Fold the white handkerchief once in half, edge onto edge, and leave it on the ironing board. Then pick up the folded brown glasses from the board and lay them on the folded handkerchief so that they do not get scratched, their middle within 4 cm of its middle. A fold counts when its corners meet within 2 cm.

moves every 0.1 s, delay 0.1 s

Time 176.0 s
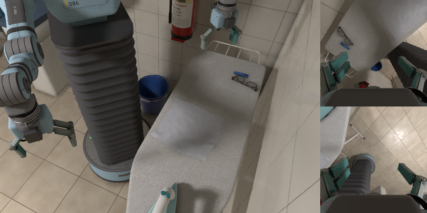C550 R425644338500600500406500465120e405605391 L557641452500600500406500465120e549567509

hold
L500501501
L500504502500502500500
L500510504500505500500
L499518506500509500500
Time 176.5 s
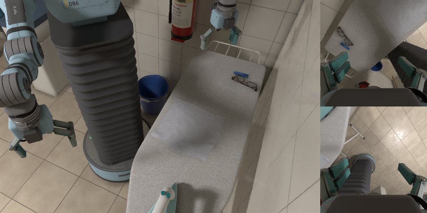C550 R425644338500600500406500465120e405605391 L557643453500600500405500468120e549570510

L498526507500512501500
L496532507500515501500e502545512
L493537506499518500500e500558510
L488542502498520499500
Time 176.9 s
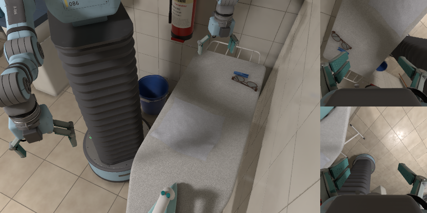C550 R425644338500600500406500465120e405605391 L556656455498600499401498488120e550589515

L484543497498520498500
L478543492498519498500
R499500500 L472541487497519498500
L468538483497518498500
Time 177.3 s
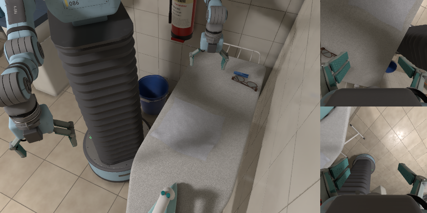C550 R425643338500600500406500465120e405605391 L548673453499600496401500516120e542618515

L465532480497517498500
L463525478497514498500
L462520478497512499500
L462515479498510499500
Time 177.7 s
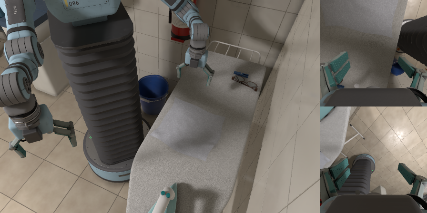C550 R425644338500600500406500465120e405605391 L533685444500600492407503537120e525642506

L466509482498508500500
L471505485498506500500
L479503489499504501500
L486502493500503501500
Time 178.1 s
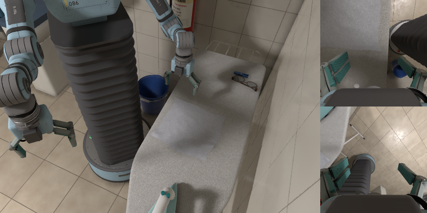C550 R425644338500600500406500465120e405605391 L521688437500599490411504545120e511652498

L493500497
hold
L500500500
hold
hold
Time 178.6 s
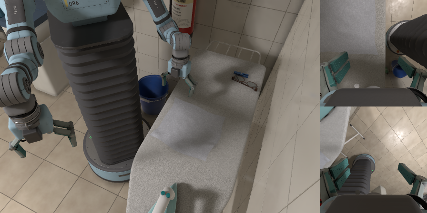C550 R425644338500600500406500465120e405605391 L519688436499600490412504547120e509653497

L500506498502497500475
L501513497503494499460
L501517495504492499460
L501517495504492499460
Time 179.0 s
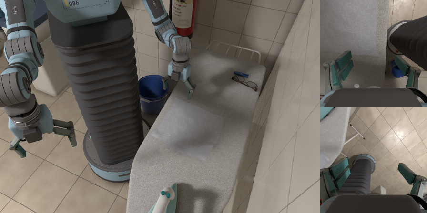C550 R425643338500600500406500465120e405605391 L520692435500600494409502541090e505654494

L501516495505492499460
L501516496504492499477
L501517497502495499500
L500516499
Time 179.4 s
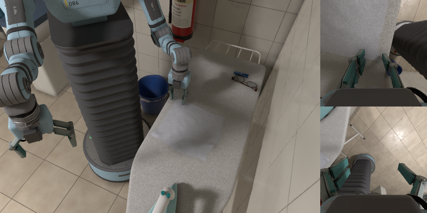C550 R425644338500600500406500465120e405605391 L520699433500600500405500531046e501656489

L500511500
L499506501500500500500
hold
hold
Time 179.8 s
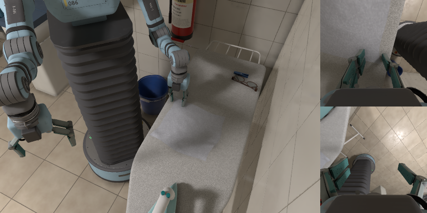C550 R424643338500600500406500465120e405605391 L520701433502600499405502531047e501656489

L502505500500500501487
L505504499500500501476
L507504498
L507505498500500501474
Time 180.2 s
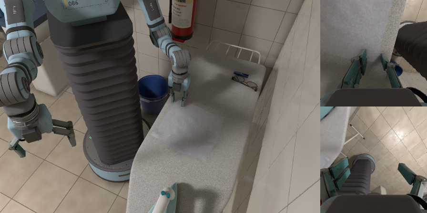C550 R424643338500600500406500465120e405605391 L521700433502600499405502531028e501656489

L505505499
L504505499500500501492
L505505499500500501494
L505505499
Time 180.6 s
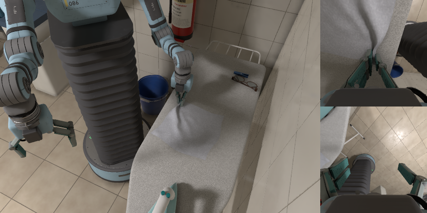C550 R424643338500600500406500465120e405605391 L523701432501600499405501531004e504655488

L506505499500500500500
L505503499
L507495498500501500500
L508484496500502500500
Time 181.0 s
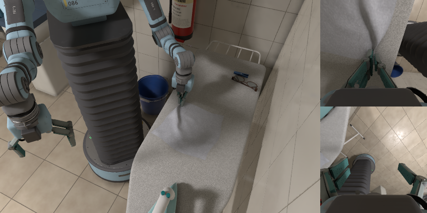C550 R425644338500600500406500465120e405605391 L525700432501600500405501531002e505654487

L509476495500503500500
L510472494499503500500
L514470492497503501500
L519470489495503502500
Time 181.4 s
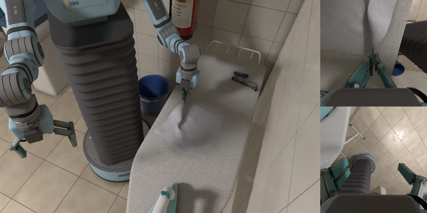C550 R425643338500600500406500465120e405605391 L530689429501600498406502535002e512651485

L526473486495504502500
L532478483498504501500
L536486479502504500500
L536495477505504498500
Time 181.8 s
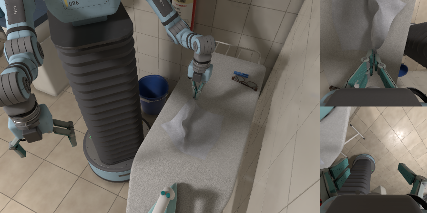C550 R425643338500600500406500465120e405605391 L542680422498600495408500540002e522643477

L531508480505504498500
L527516483503503498500
L516513490
L507505496
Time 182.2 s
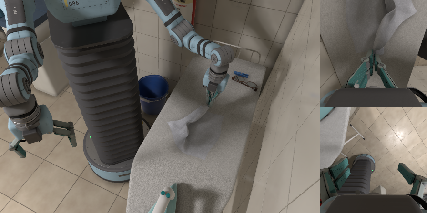C550 R425644338500600500406500465120e405605391 L553685416498600501410498544002e523637466

L501500500
hold
hold
hold
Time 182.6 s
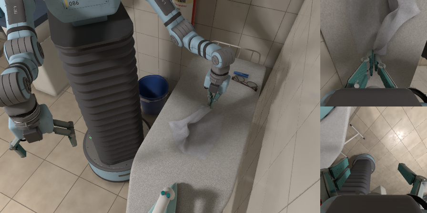C550 R425643338500600500406500465120e405605391 L553685416500600500410500544002e523637466

L506512498500501500500
L511523497499502500500
L512526498499502499500
L510522499
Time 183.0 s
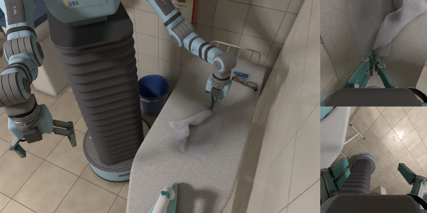C550 R425644338500600500406500465120e405605391 L556691415499600500411500545002e523637465

L507519499500501499500
L505516499499501499525
L503511499499501499500
hold
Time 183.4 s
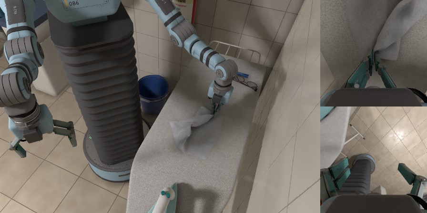C550 R425644338500600500406500465120e405605391 L559699414500600499412500547018e523635462

hold
L501500500500500499500
L506500497
L512501493499500499500
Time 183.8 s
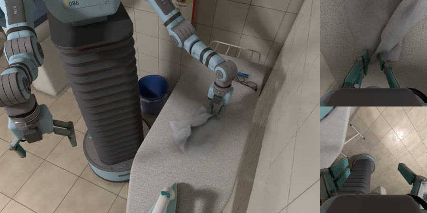C550 R425643338500600500406500465120e405605391 L560699414501600499412501547027e523634461

L515500491
L516497492499501498513
L511484494500508498500
L503471497500515499519
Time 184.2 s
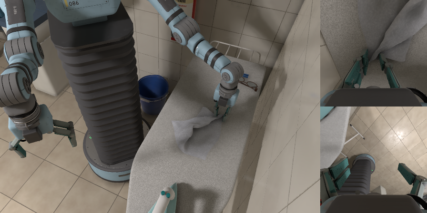C550 R425644338500600500406500465120e405605391 L566697411502600498414503550041e525628456

L489467498500521499500
L475472498500523500509
L460477496500525500500
L451483493501524501510
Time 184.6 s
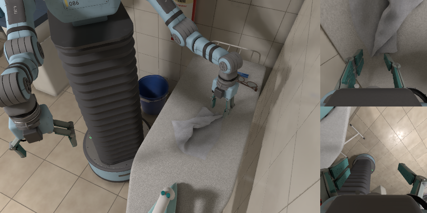C550 R425643338500600500406500465120e405605391 L557685409503600497433505574057e523634461

L445489492501524501500
L446495492501524501510
L448501493501525501500
L450505493501524501511
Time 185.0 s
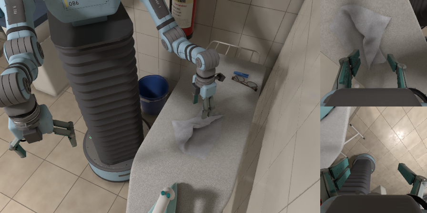C550 R425644338500600500406500465120e405605391 L538682406503600496458505591075e514641461

L450510493501519501500
L451513493500513501500
L468509496500506501500
L486504499
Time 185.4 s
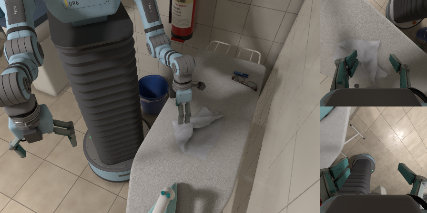C550 R425644338500600500406500465120e405605391 L519686403502600496481504598084e499647459

hold
hold
L501500500500500501500
hold
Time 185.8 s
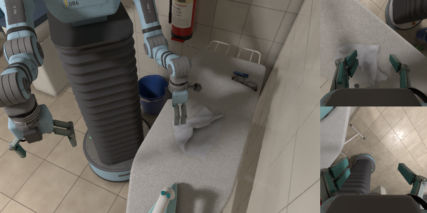C550 R425644338500600500406500465120e405605391 L518686403502600496482504598084e496647459

L499505500500501500481
L499516499501504500500
L499525499502506501464
L499528499502506501500
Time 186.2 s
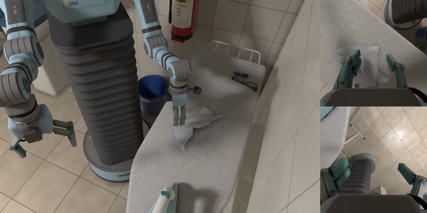C550 R425643338500600500406500465120e405605391 L517692402500600498486502599050e496647458

L499525499501504501500
L500522500
L500515499499501500488
L500507497
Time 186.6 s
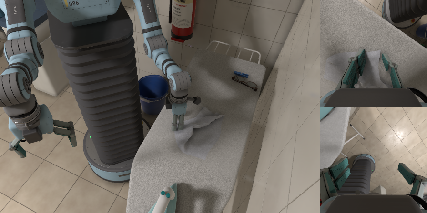C550 R425644338500600500406500465120e405605391 L517700402499600498490502600040e496647458

L500504496500500500483
L500504496501500500500
L500504495501500500490
L500505495501500500490
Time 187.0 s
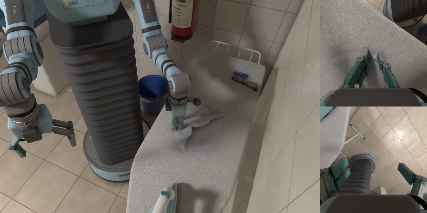C550 R425643338500600500406500465120e405605391 L517700399500600498490502600018e496646457

L500505495501500501491
L500505495501500501494
L500505496
hold
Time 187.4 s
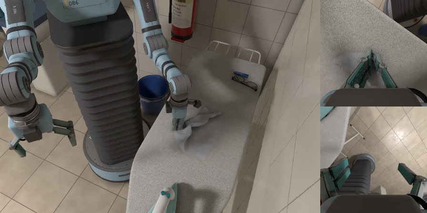C550 R425643338500600500406500465120e405605391 L518701398500600499490501600008e496645454

L502500497499496500500
L505491497498490499500
L509482497496485498500
L511478498495484498500
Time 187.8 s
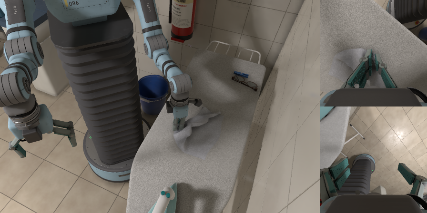C550 R425644338500600500406500465120e405605391 L519698397501600496481504598007e496645455

L512479498495483498500
L513480496495483498500
L515483492495483498500
L516487488495483499500
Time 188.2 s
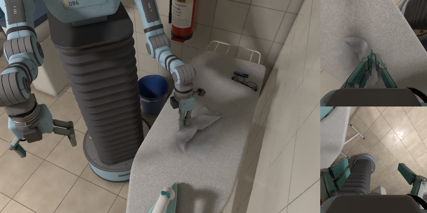C550 R425643338500600500406500465120e405605391 L525689395506599489456513589007e499645456

L516491485495484499500
L516495482494484499500
L513499481494484500500
L511501480493483500500
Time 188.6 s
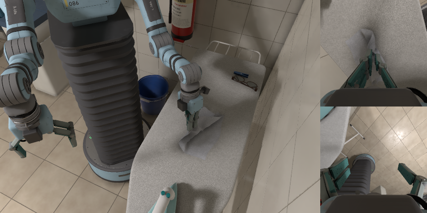C550 R425644338500600500406500465120e405605391 L531687388510598484437519575007e503641452

L508503480493484499500
L507507479492484499500
L505508483494487500500
L503505491
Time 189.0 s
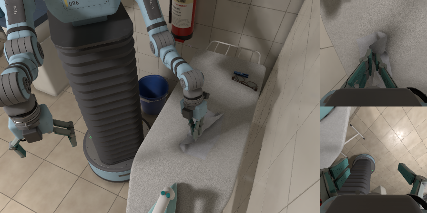C550 R425643338500600500406500465120e405605391 L535689380514597478422524558007e503637448

hold
hold
hold
hold
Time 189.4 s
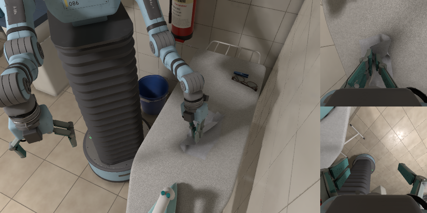C550 R425644338500600500406500465120e405605391 L535690379514596477421525556007e503637448

hold
hold
L501501498499499500500
L505506493497497500500
L509511487494494500500
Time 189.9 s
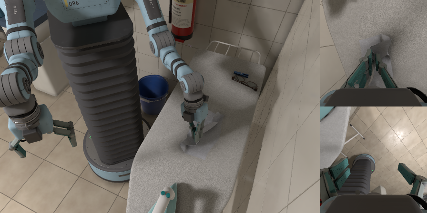C550 R425644338500600500406500465120e405605391 L535691378515596476420526555007e503637448

L510512483493493501500
L508511482493493501500
L504509484493494500500
L501507487494495500500
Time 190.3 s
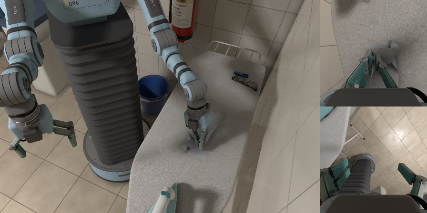C550 R425644338500600500406500465120e405605391 L539696372516594469415529544007e505632444

L500504492
hold
hold
hold
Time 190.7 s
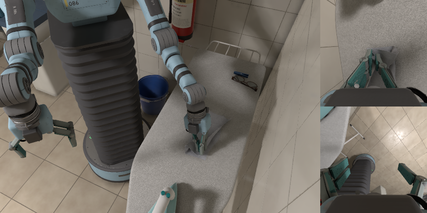C550 R425644338500600500406500465120e405605391 L539697370517593467414531542007e505630442

hold
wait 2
L499501501500500502500
L498502502500500505521
L499502502
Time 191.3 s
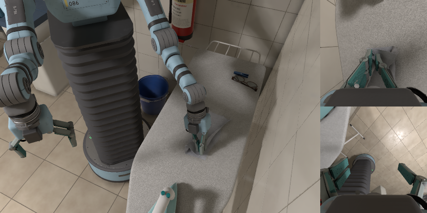C550 R425644338500600500406500465120e405605391 L538697370515593467414529542007e505630442

hold
hold
L501499499
L506498497497500497500
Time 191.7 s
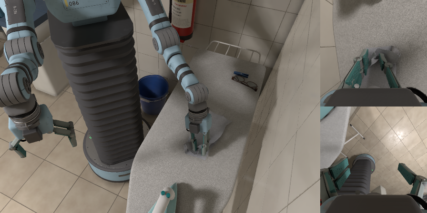C550 R425644338500600500406500465120e405605391 L538698370513593467413527542028e506629442

L511497494494500495500
L514498493493500493500
L515496493494499493510
L510486495499499497500
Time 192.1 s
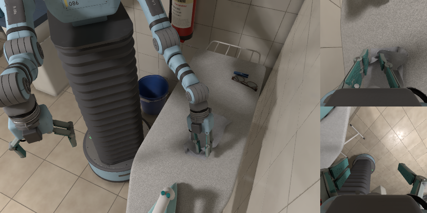C550 R425644338500600500406500465120e405605391 L543697368520590460415536539028e506630443

L505475498505500502525
L503470505511500506500
L504471513515500507523
L507477523516500508500
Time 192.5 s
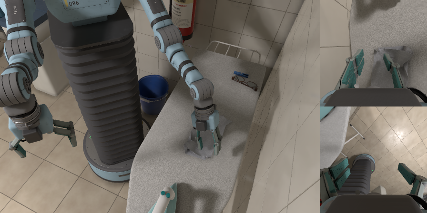C550 R425644338500600500406500465120e405605391 L546687368517593468414530542058e510622439

L509482532516500508517
L511487541515500508500
L512491546514500507514
L512495549513500506500
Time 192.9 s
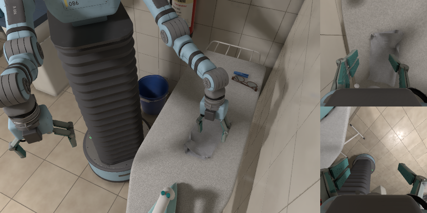C550 R425644338500600500406500465120e405605391 L549681379508599485412514546081e514619440

L511497547511500505500
L507499531507500504500
hold
hold
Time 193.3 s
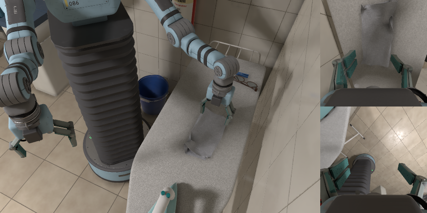C550 R425643338500600500406500465120e405605391 L553679396501600498412501547090e520624447

hold
L499499500
hold
L503502504500500500478
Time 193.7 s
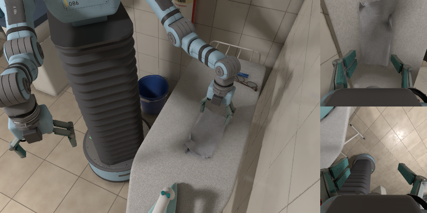C550 R425644338500600500406500465120e405605391 L553679396500600500412500547090e520624447

L510508511500500499500
L514513515499500498460
L515516515499500498466
L513517513499500499462
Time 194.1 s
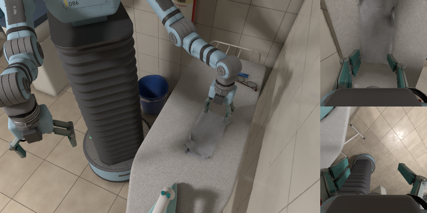C550 R425644338500600500406500465120e405605391 L556682400501600499412502547062e521626450

L511517511499500499500
L507517509499500498468
L505518507
L503518503499500498484
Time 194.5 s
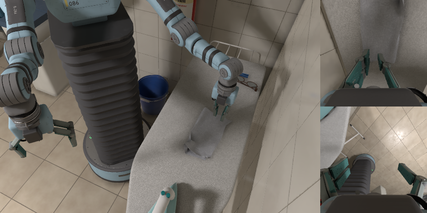C550 R425644338500600500406500465120e405605391 L561690405503600498412504547008e523629454

L501518502
L500518501
L500518500
L497513502
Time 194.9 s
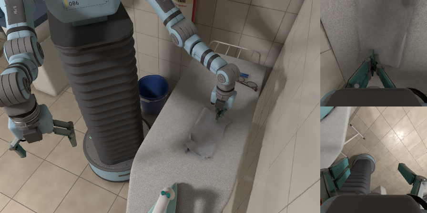C550 R425643338500600500406500465120e405605391 L562698406504600497412505547000e522628453

L492506505
L487502509
L484500512
L484500513
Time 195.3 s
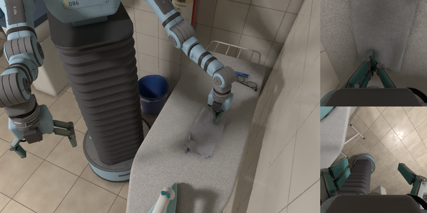C550 R425644338500600500406500465120e405605391 L558701408505600497412506547000e520636459

L485500512
L485501511
L485501511
L488500508
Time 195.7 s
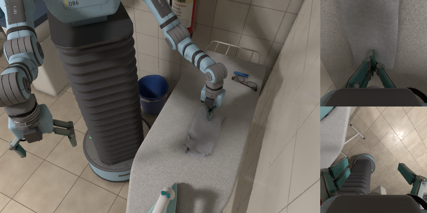C550 R425643338500600500406500465120e405605391 L552701413505600497412506547000e517642467

L494500505
L498493502
L500480500501500502500
L500472498501500502521
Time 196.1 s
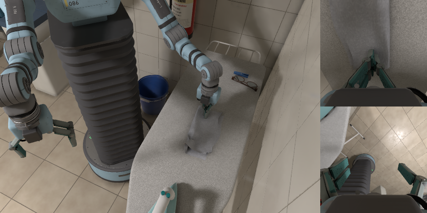C550 R425643338500600500406500465120e405605391 L550700415505600497412506547000e516643468

L501473496
L502477492502500502540
L502479487502500502534
L503481481501500501539
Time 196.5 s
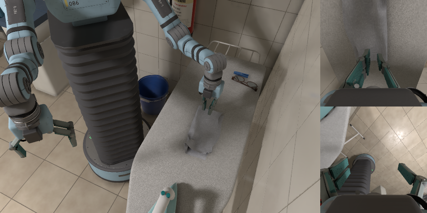C550 R425643338500600500406500465120e405605391 L550688412502600499412503547038e519639463

L504482477501500501500
L504484472501500501538
L505486468501500501500
L504489473
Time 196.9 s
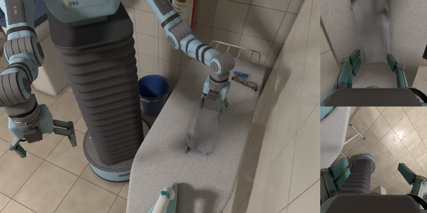C550 R425644338500600500406500465120e405605391 L552682402500600501412500547085e520628450

L502493485
hold
hold
hold
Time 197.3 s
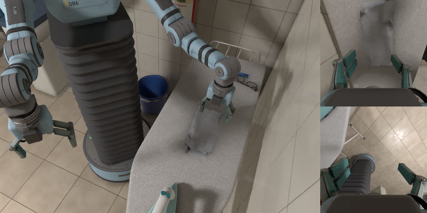C550 R425644338500600500406500465120e405605391 L553679396500600501412500547090e519623446

hold
L493501485497500499476
L486503469495500498460
L481505464494500498460
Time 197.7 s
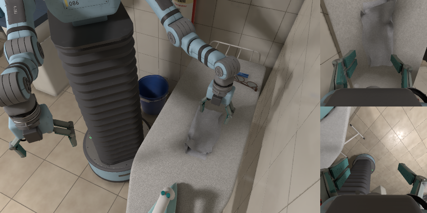C550 R425643338500600500406500465120e405605391 L551680393501600498412502547083e517621443

L480507466494500498460
L480509472493500498462
L480511477493500498464
L479514482493500498500
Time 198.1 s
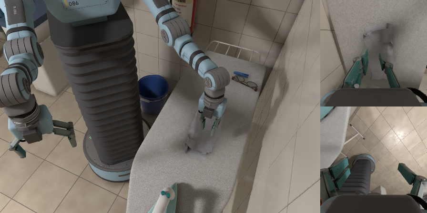C550 R425644338500600500406500465120e405605391 L543683380504599491412508546013e512619438

L478516487494500498500
L478520491
L479522494
L483519497
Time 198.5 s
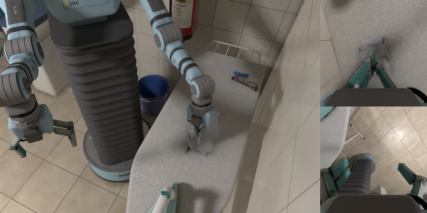C550 R425643338500600500406500465120e405605391 L536689376506599485412512546000e507623438

L488514500
L490511502
L490511503
L490510502
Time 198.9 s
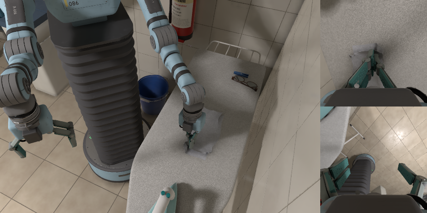C550 R425644338500600500406500465120e405605391 L529696375506599485412512546000e503626439

L490510502
L494506501
L498501500
L500490500
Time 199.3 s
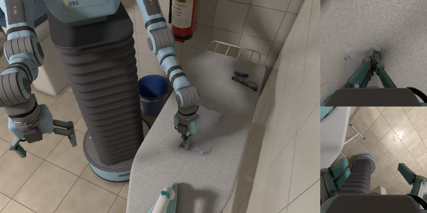C550 R425644338500600500406500465120e405605391 L526700376506599484412512546000e501628439

L500481501
L501476501
L503475501
L508475502
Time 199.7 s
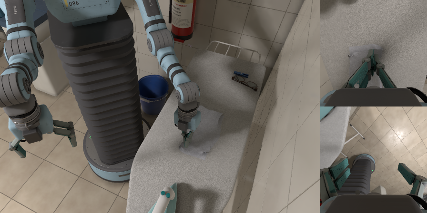C550 R425644338500600500406500465120e405605391 L526692376506599484412513546000e501631441

L513477502
L511485502
hold
hold
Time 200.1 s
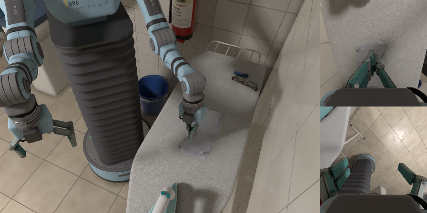C550 R425644338500600500406500465120e405605391 L530684377506599484412512546000e504629441

hold
L512505498497514496500
L524511496494529491500
L528515496493536488500
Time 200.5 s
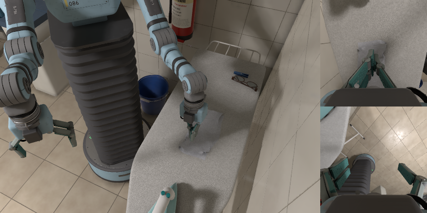C550 R425644338500600500406500465120e405605391 L533686376507598481419517556000e506630442

L523518498493535487500
L515521499493527488500
L508522500494518491500
L502522500496509495500
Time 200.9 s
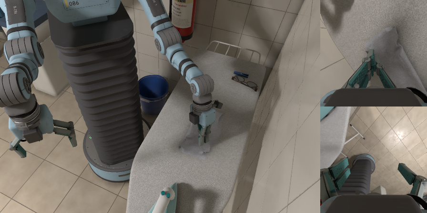C550 R425644338500600500406500465120e405605391 L542694375512594468454533582000e508634447

L500520500
L497512496
L494504492
L492500489
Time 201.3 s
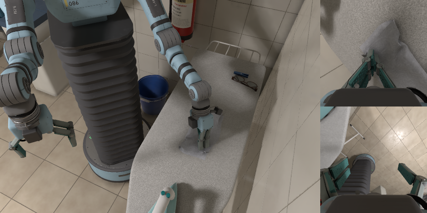C550 R425644338500600500406500465120e405605391 L541700374513593466459536583000e507632445

L492500490
L495500494
L498498497
L499490499
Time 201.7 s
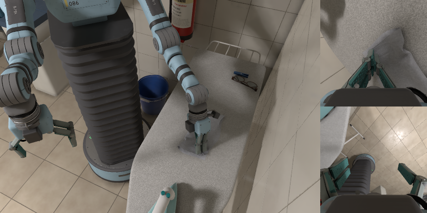C550 R425644338500600500406500465120e405605391 L539700371513593466459537583000e506629442

L500483499498500499500
L501486497494500496500
L503493493489500492500
L505498487486499491500
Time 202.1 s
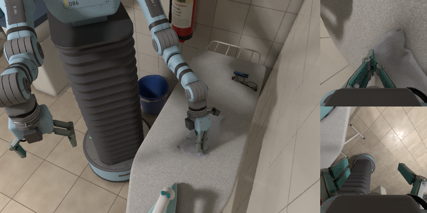C550 R425644338500600500406500465120e405605391 L539695370515591462460540582000e505633445

L507500483487499491500
L506505485492500494500
L503509490
L502512493
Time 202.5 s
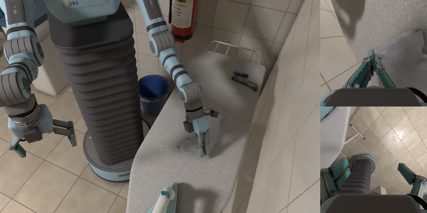C550 R425643338500600500406500465120e405605391 L541696364525582449465557574000e503635446

L501512495
L501507498499500500500
L500500500500500500500
L500486501504500502500
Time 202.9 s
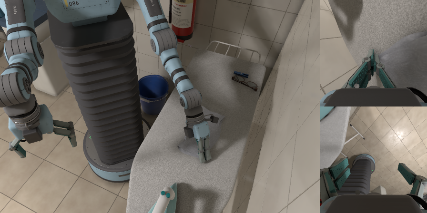C550 R425644338500600500406500465120e405605391 L542700362525581448465558573000e504631443

L500475501508499504514
L500471504510493509500
L501472508511487513536
L503476516511481515500
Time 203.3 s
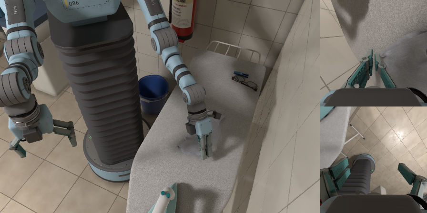C550 R425643338500600500406500465120e405605391 L542691363521588458456547576020e506626440

L507479524512478515529
L511482533513476515500
L513484540513476514531
L515488544513477512500
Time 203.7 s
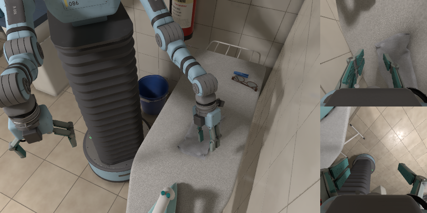C550 R425644338500600500406500465120e405605391 L544683371513596475430527566058e510622439

L516492546513480509524
L516495548513487508500
L514497545511494506500
L510499530508498504500
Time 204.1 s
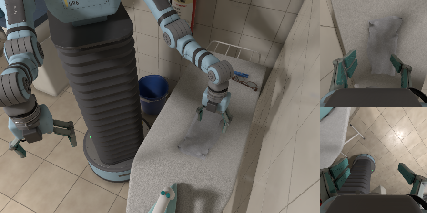C550 R425644338500600500406500465120e405605391 L551679391502600495412505547090e518624446

hold
L500500503
hold
hold
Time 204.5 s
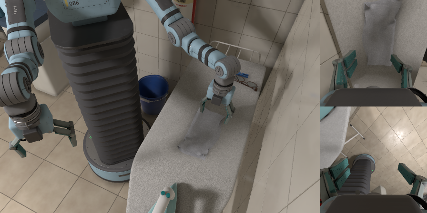C550 R425643338500600500406500465120e405605391 L553679396500600500411500546090e520624447

L513501519500487499500
L528502538499475498500
L536503549498469498500
L536504549498469498497
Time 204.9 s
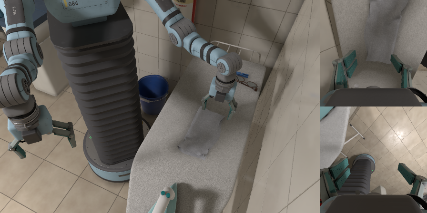C550 R425644338500600500406500465120e405605391 L559680406502600499403502526090e525629458

L535504548499469498500
L534504547499470498500
L534503547498469498500
L533503547497470498500
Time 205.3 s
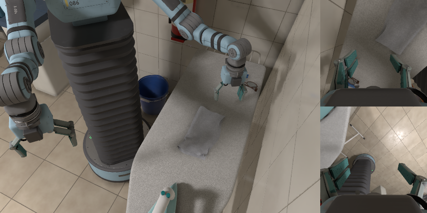C550 R425643338500600500406500465120e405605391 L574681425506600498402505482087e534631475

L534504548497470498500
L535504548497470498500
L535504548497469499497
L534504547497471498500
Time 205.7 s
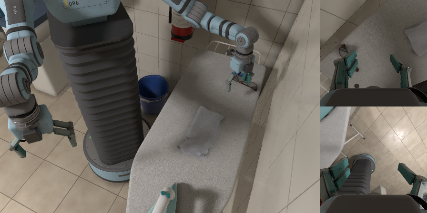C550 R425643338500600500406500465120e405605391 L588683445509600496419505442087e541626491

L534505546497480497500
L532504544498489497500
L520502528
hold
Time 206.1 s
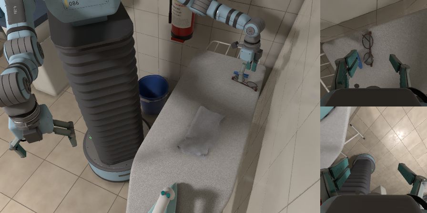C550 R425643338500600500406500465120e405605391 L601685463512599495437503423084e544620499

hold
L499500499501500499500
hold
hold
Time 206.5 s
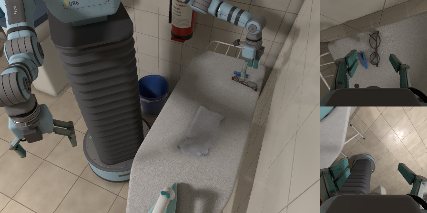C550 R425644338500600500406500465120e405605391 L601685464513599495437505423084e544620499

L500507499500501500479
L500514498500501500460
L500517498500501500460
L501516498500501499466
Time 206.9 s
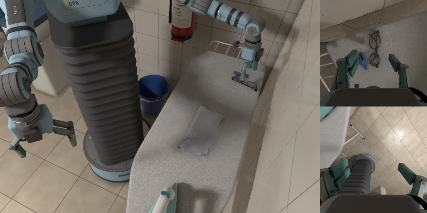C550 R425643338500600500406500465120e405605391 L602689464512599495436504423067e543622496

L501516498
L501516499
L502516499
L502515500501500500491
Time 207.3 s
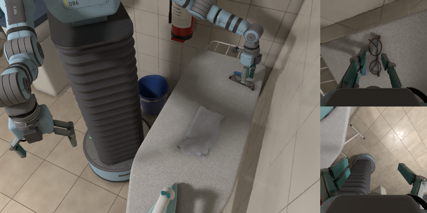C550 R425644338500600500406500465120e405605391 L602696463513599495435505424041e542624491

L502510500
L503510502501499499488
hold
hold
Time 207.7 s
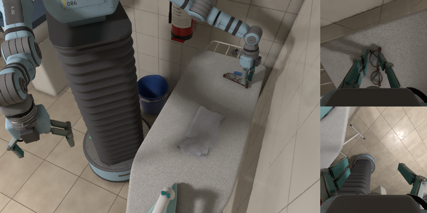C550 R423644338501600500406501465120e405605391 L602696462513599494436504423024e542622487

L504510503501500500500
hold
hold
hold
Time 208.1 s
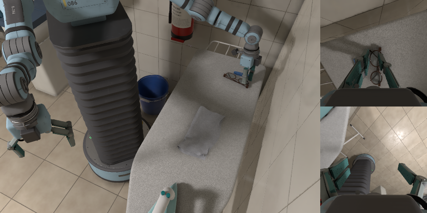C550 R424643338500600500406500465120e405605391 L602696463512599494436503423024e543622487

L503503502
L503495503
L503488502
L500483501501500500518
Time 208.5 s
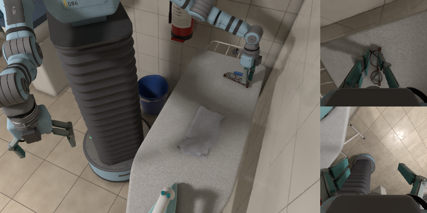C550 R425644338500600500406500465120e405605391 L603695463513599495436505423024e543623491

L493480503
L487479505502500500536
L482484507502500501500
L481490508502500502526
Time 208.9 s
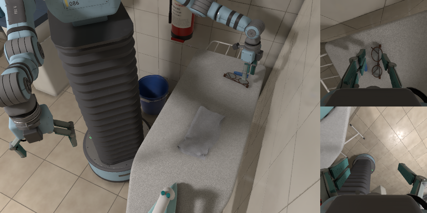C550 R424644338500600500406500465120e405605391 L600687465514599498436507423060e543622501

L480495509502500502500
L480497509503500502500
L486499506
L493499503
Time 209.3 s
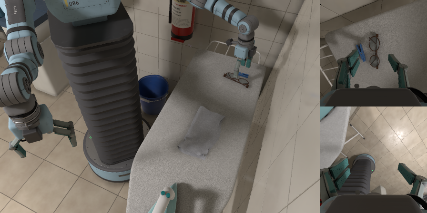C550 R425643338500600500406500465120e405605391 L592685468512599501436509424078e543619510

hold
hold
L501507500500500503481
L503515501501499505463
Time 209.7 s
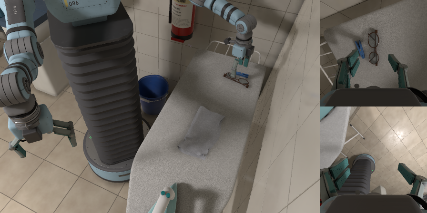C550 R425644338500600500406500465120e405605391 L591685468511599501436508424078e543619509

L503519501501499506500
L502517500501499505500
L501511500501499503500
hold
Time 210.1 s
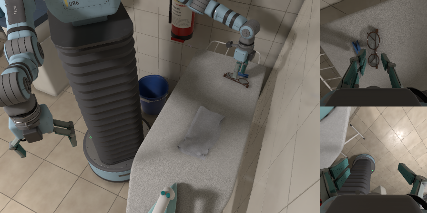C550 R425643338500600500406500465120e405605391 L593693469502600502437503423041e542624500

hold
hold
hold
L503505500500500499500
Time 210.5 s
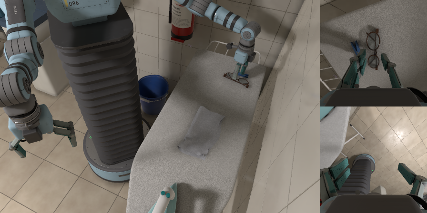C550 R425643338500600500406500465120e405605391 L593693469503600503437504423041e542624500

L505511500
L503515500
L501515500500500499490
L501510501
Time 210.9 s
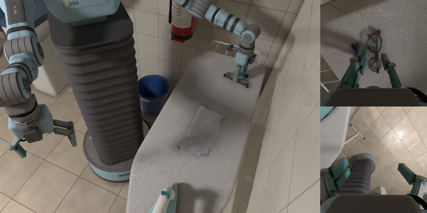C550 R425644338500600500406500465120e405605391 L594697469503600503437504423041e541626496

L501503501
hold
L500499501501500500492
hold
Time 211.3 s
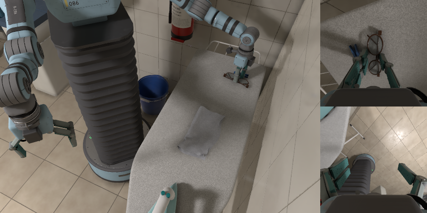C550 R425643338500600500406500465120e405605391 L594699469504600503437505423029e541626495

L500500500500500500500
hold
hold
hold
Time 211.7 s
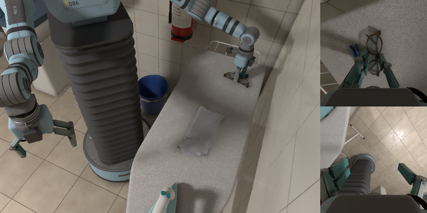C550 R425644338500600500406500465120e405605391 L594699469504600503437505423026e541626495

L499492498
L497484496
L496479495
L496480496
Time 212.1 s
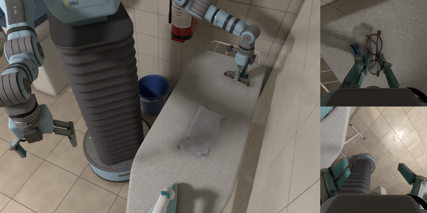C550 R425644338500600500406500465120e405605391 L593694468504600503437505423026e541625498

L497487497
hold
hold
hold
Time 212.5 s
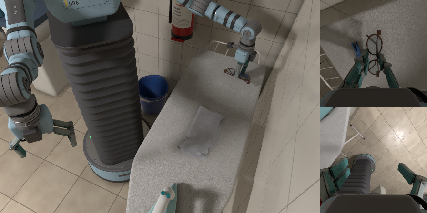C550 R425643338500600500406500465120e405605391 L593690467504600503437505423026e542624500

L489496483500510500500
L477492465500521501500
L471491456500527501500
L470493455500527501500
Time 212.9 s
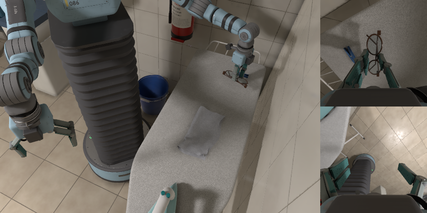C550 R425643338500600500406500465120e405605391 L587689458504600502424505436026e541625498

L470495455500527500500
L470496454500528501500
L472498456500527501500
L471499456499527501500
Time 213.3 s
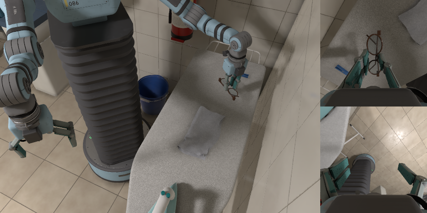C550 R425644338500600500406500465120e405605391 L574687437504600501404505474026e534633484

L472499458499525500500
L473500459499523500500
L474501461500521501500
L474502461500520501500
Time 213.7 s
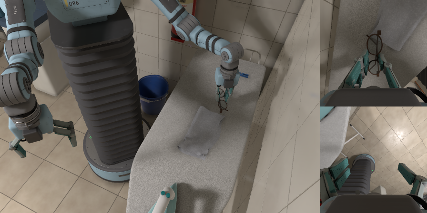C550 R425643338500600500406500465120e405605391 L563687420504600500400504508026e527636470

L475502462499519500500
L475503462499520500500
L475505462499521500500
L475507463499520499500
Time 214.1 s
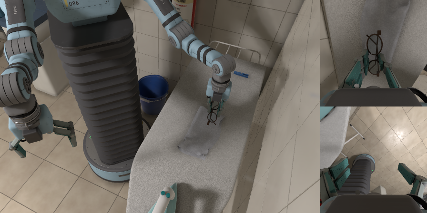C550 R425644338500600500406500465120e405605391 L553688404503600499407503536026e519634456

L478510467499513499500
L482512473
L489513482
L495513491498499500500
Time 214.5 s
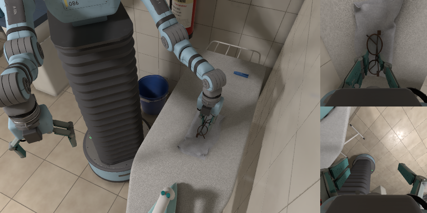C550 R425644338500600500406500465120e405605391 L545693393503600498412504547026e513628446

L499514497
L500514499
L500509500
hold
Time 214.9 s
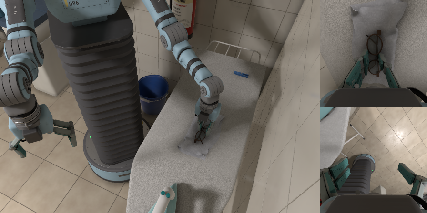C550 R425643338500600500406500465120e405605391 L545698392503600497411504546026e513626444

L500500500500500500500
hold
hold
hold
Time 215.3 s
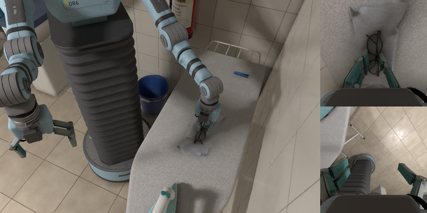C550 R425644338500600500406500465120e405605391 L545698392503600497411504546026e513626444

L500500501500500500521
hold
hold
hold
L500498500
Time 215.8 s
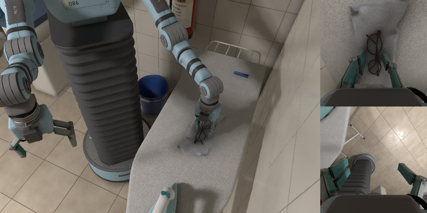C550 R425644338500600500406500465120e405605391 L545698392503600497411504546047e513626444

L500488500
L499476501500500500513
L497466504
L495462508500500500535
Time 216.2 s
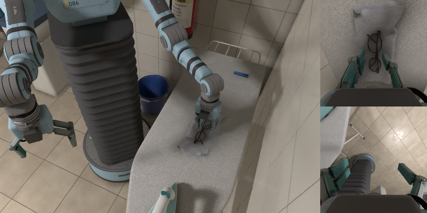C550 R425644338500600500406500465120e405605391 L545692392504600497411505546050e513630447

L490460516
L487464522501500500500
L490476518
hold
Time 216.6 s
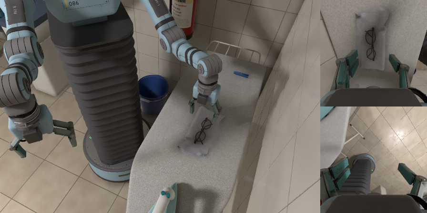C550 R425644338500600500406500465120e405605391 L541676399505600496412507546082e512636453

hold
hold
hold
hold
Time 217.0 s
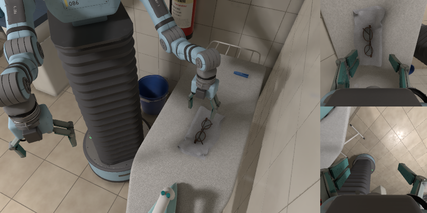C550 R425644338500600500406500465120e405605391 L541676399504600497411505546082e513636453

L499499501
hold
hold
hold
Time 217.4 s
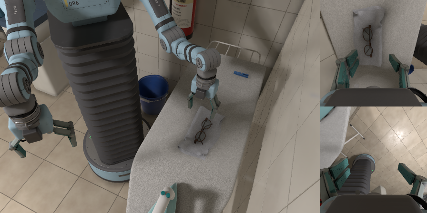C550 R425643338500600500406500465120e405605391 L540676400504600497411505546082e513636453

hold
hold
hold
hold
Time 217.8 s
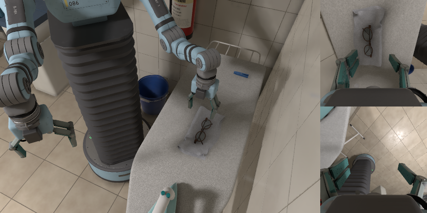C550 R425644338500600500406500465120e405605391 L540676399504600497411505546082e513636453

hold
hold
hold
hold
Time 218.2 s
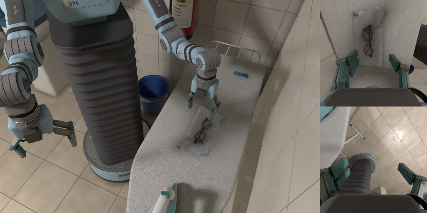C550 R425644338500600500406500465120e405605391 L540676400504600497411505546082e513636453

done
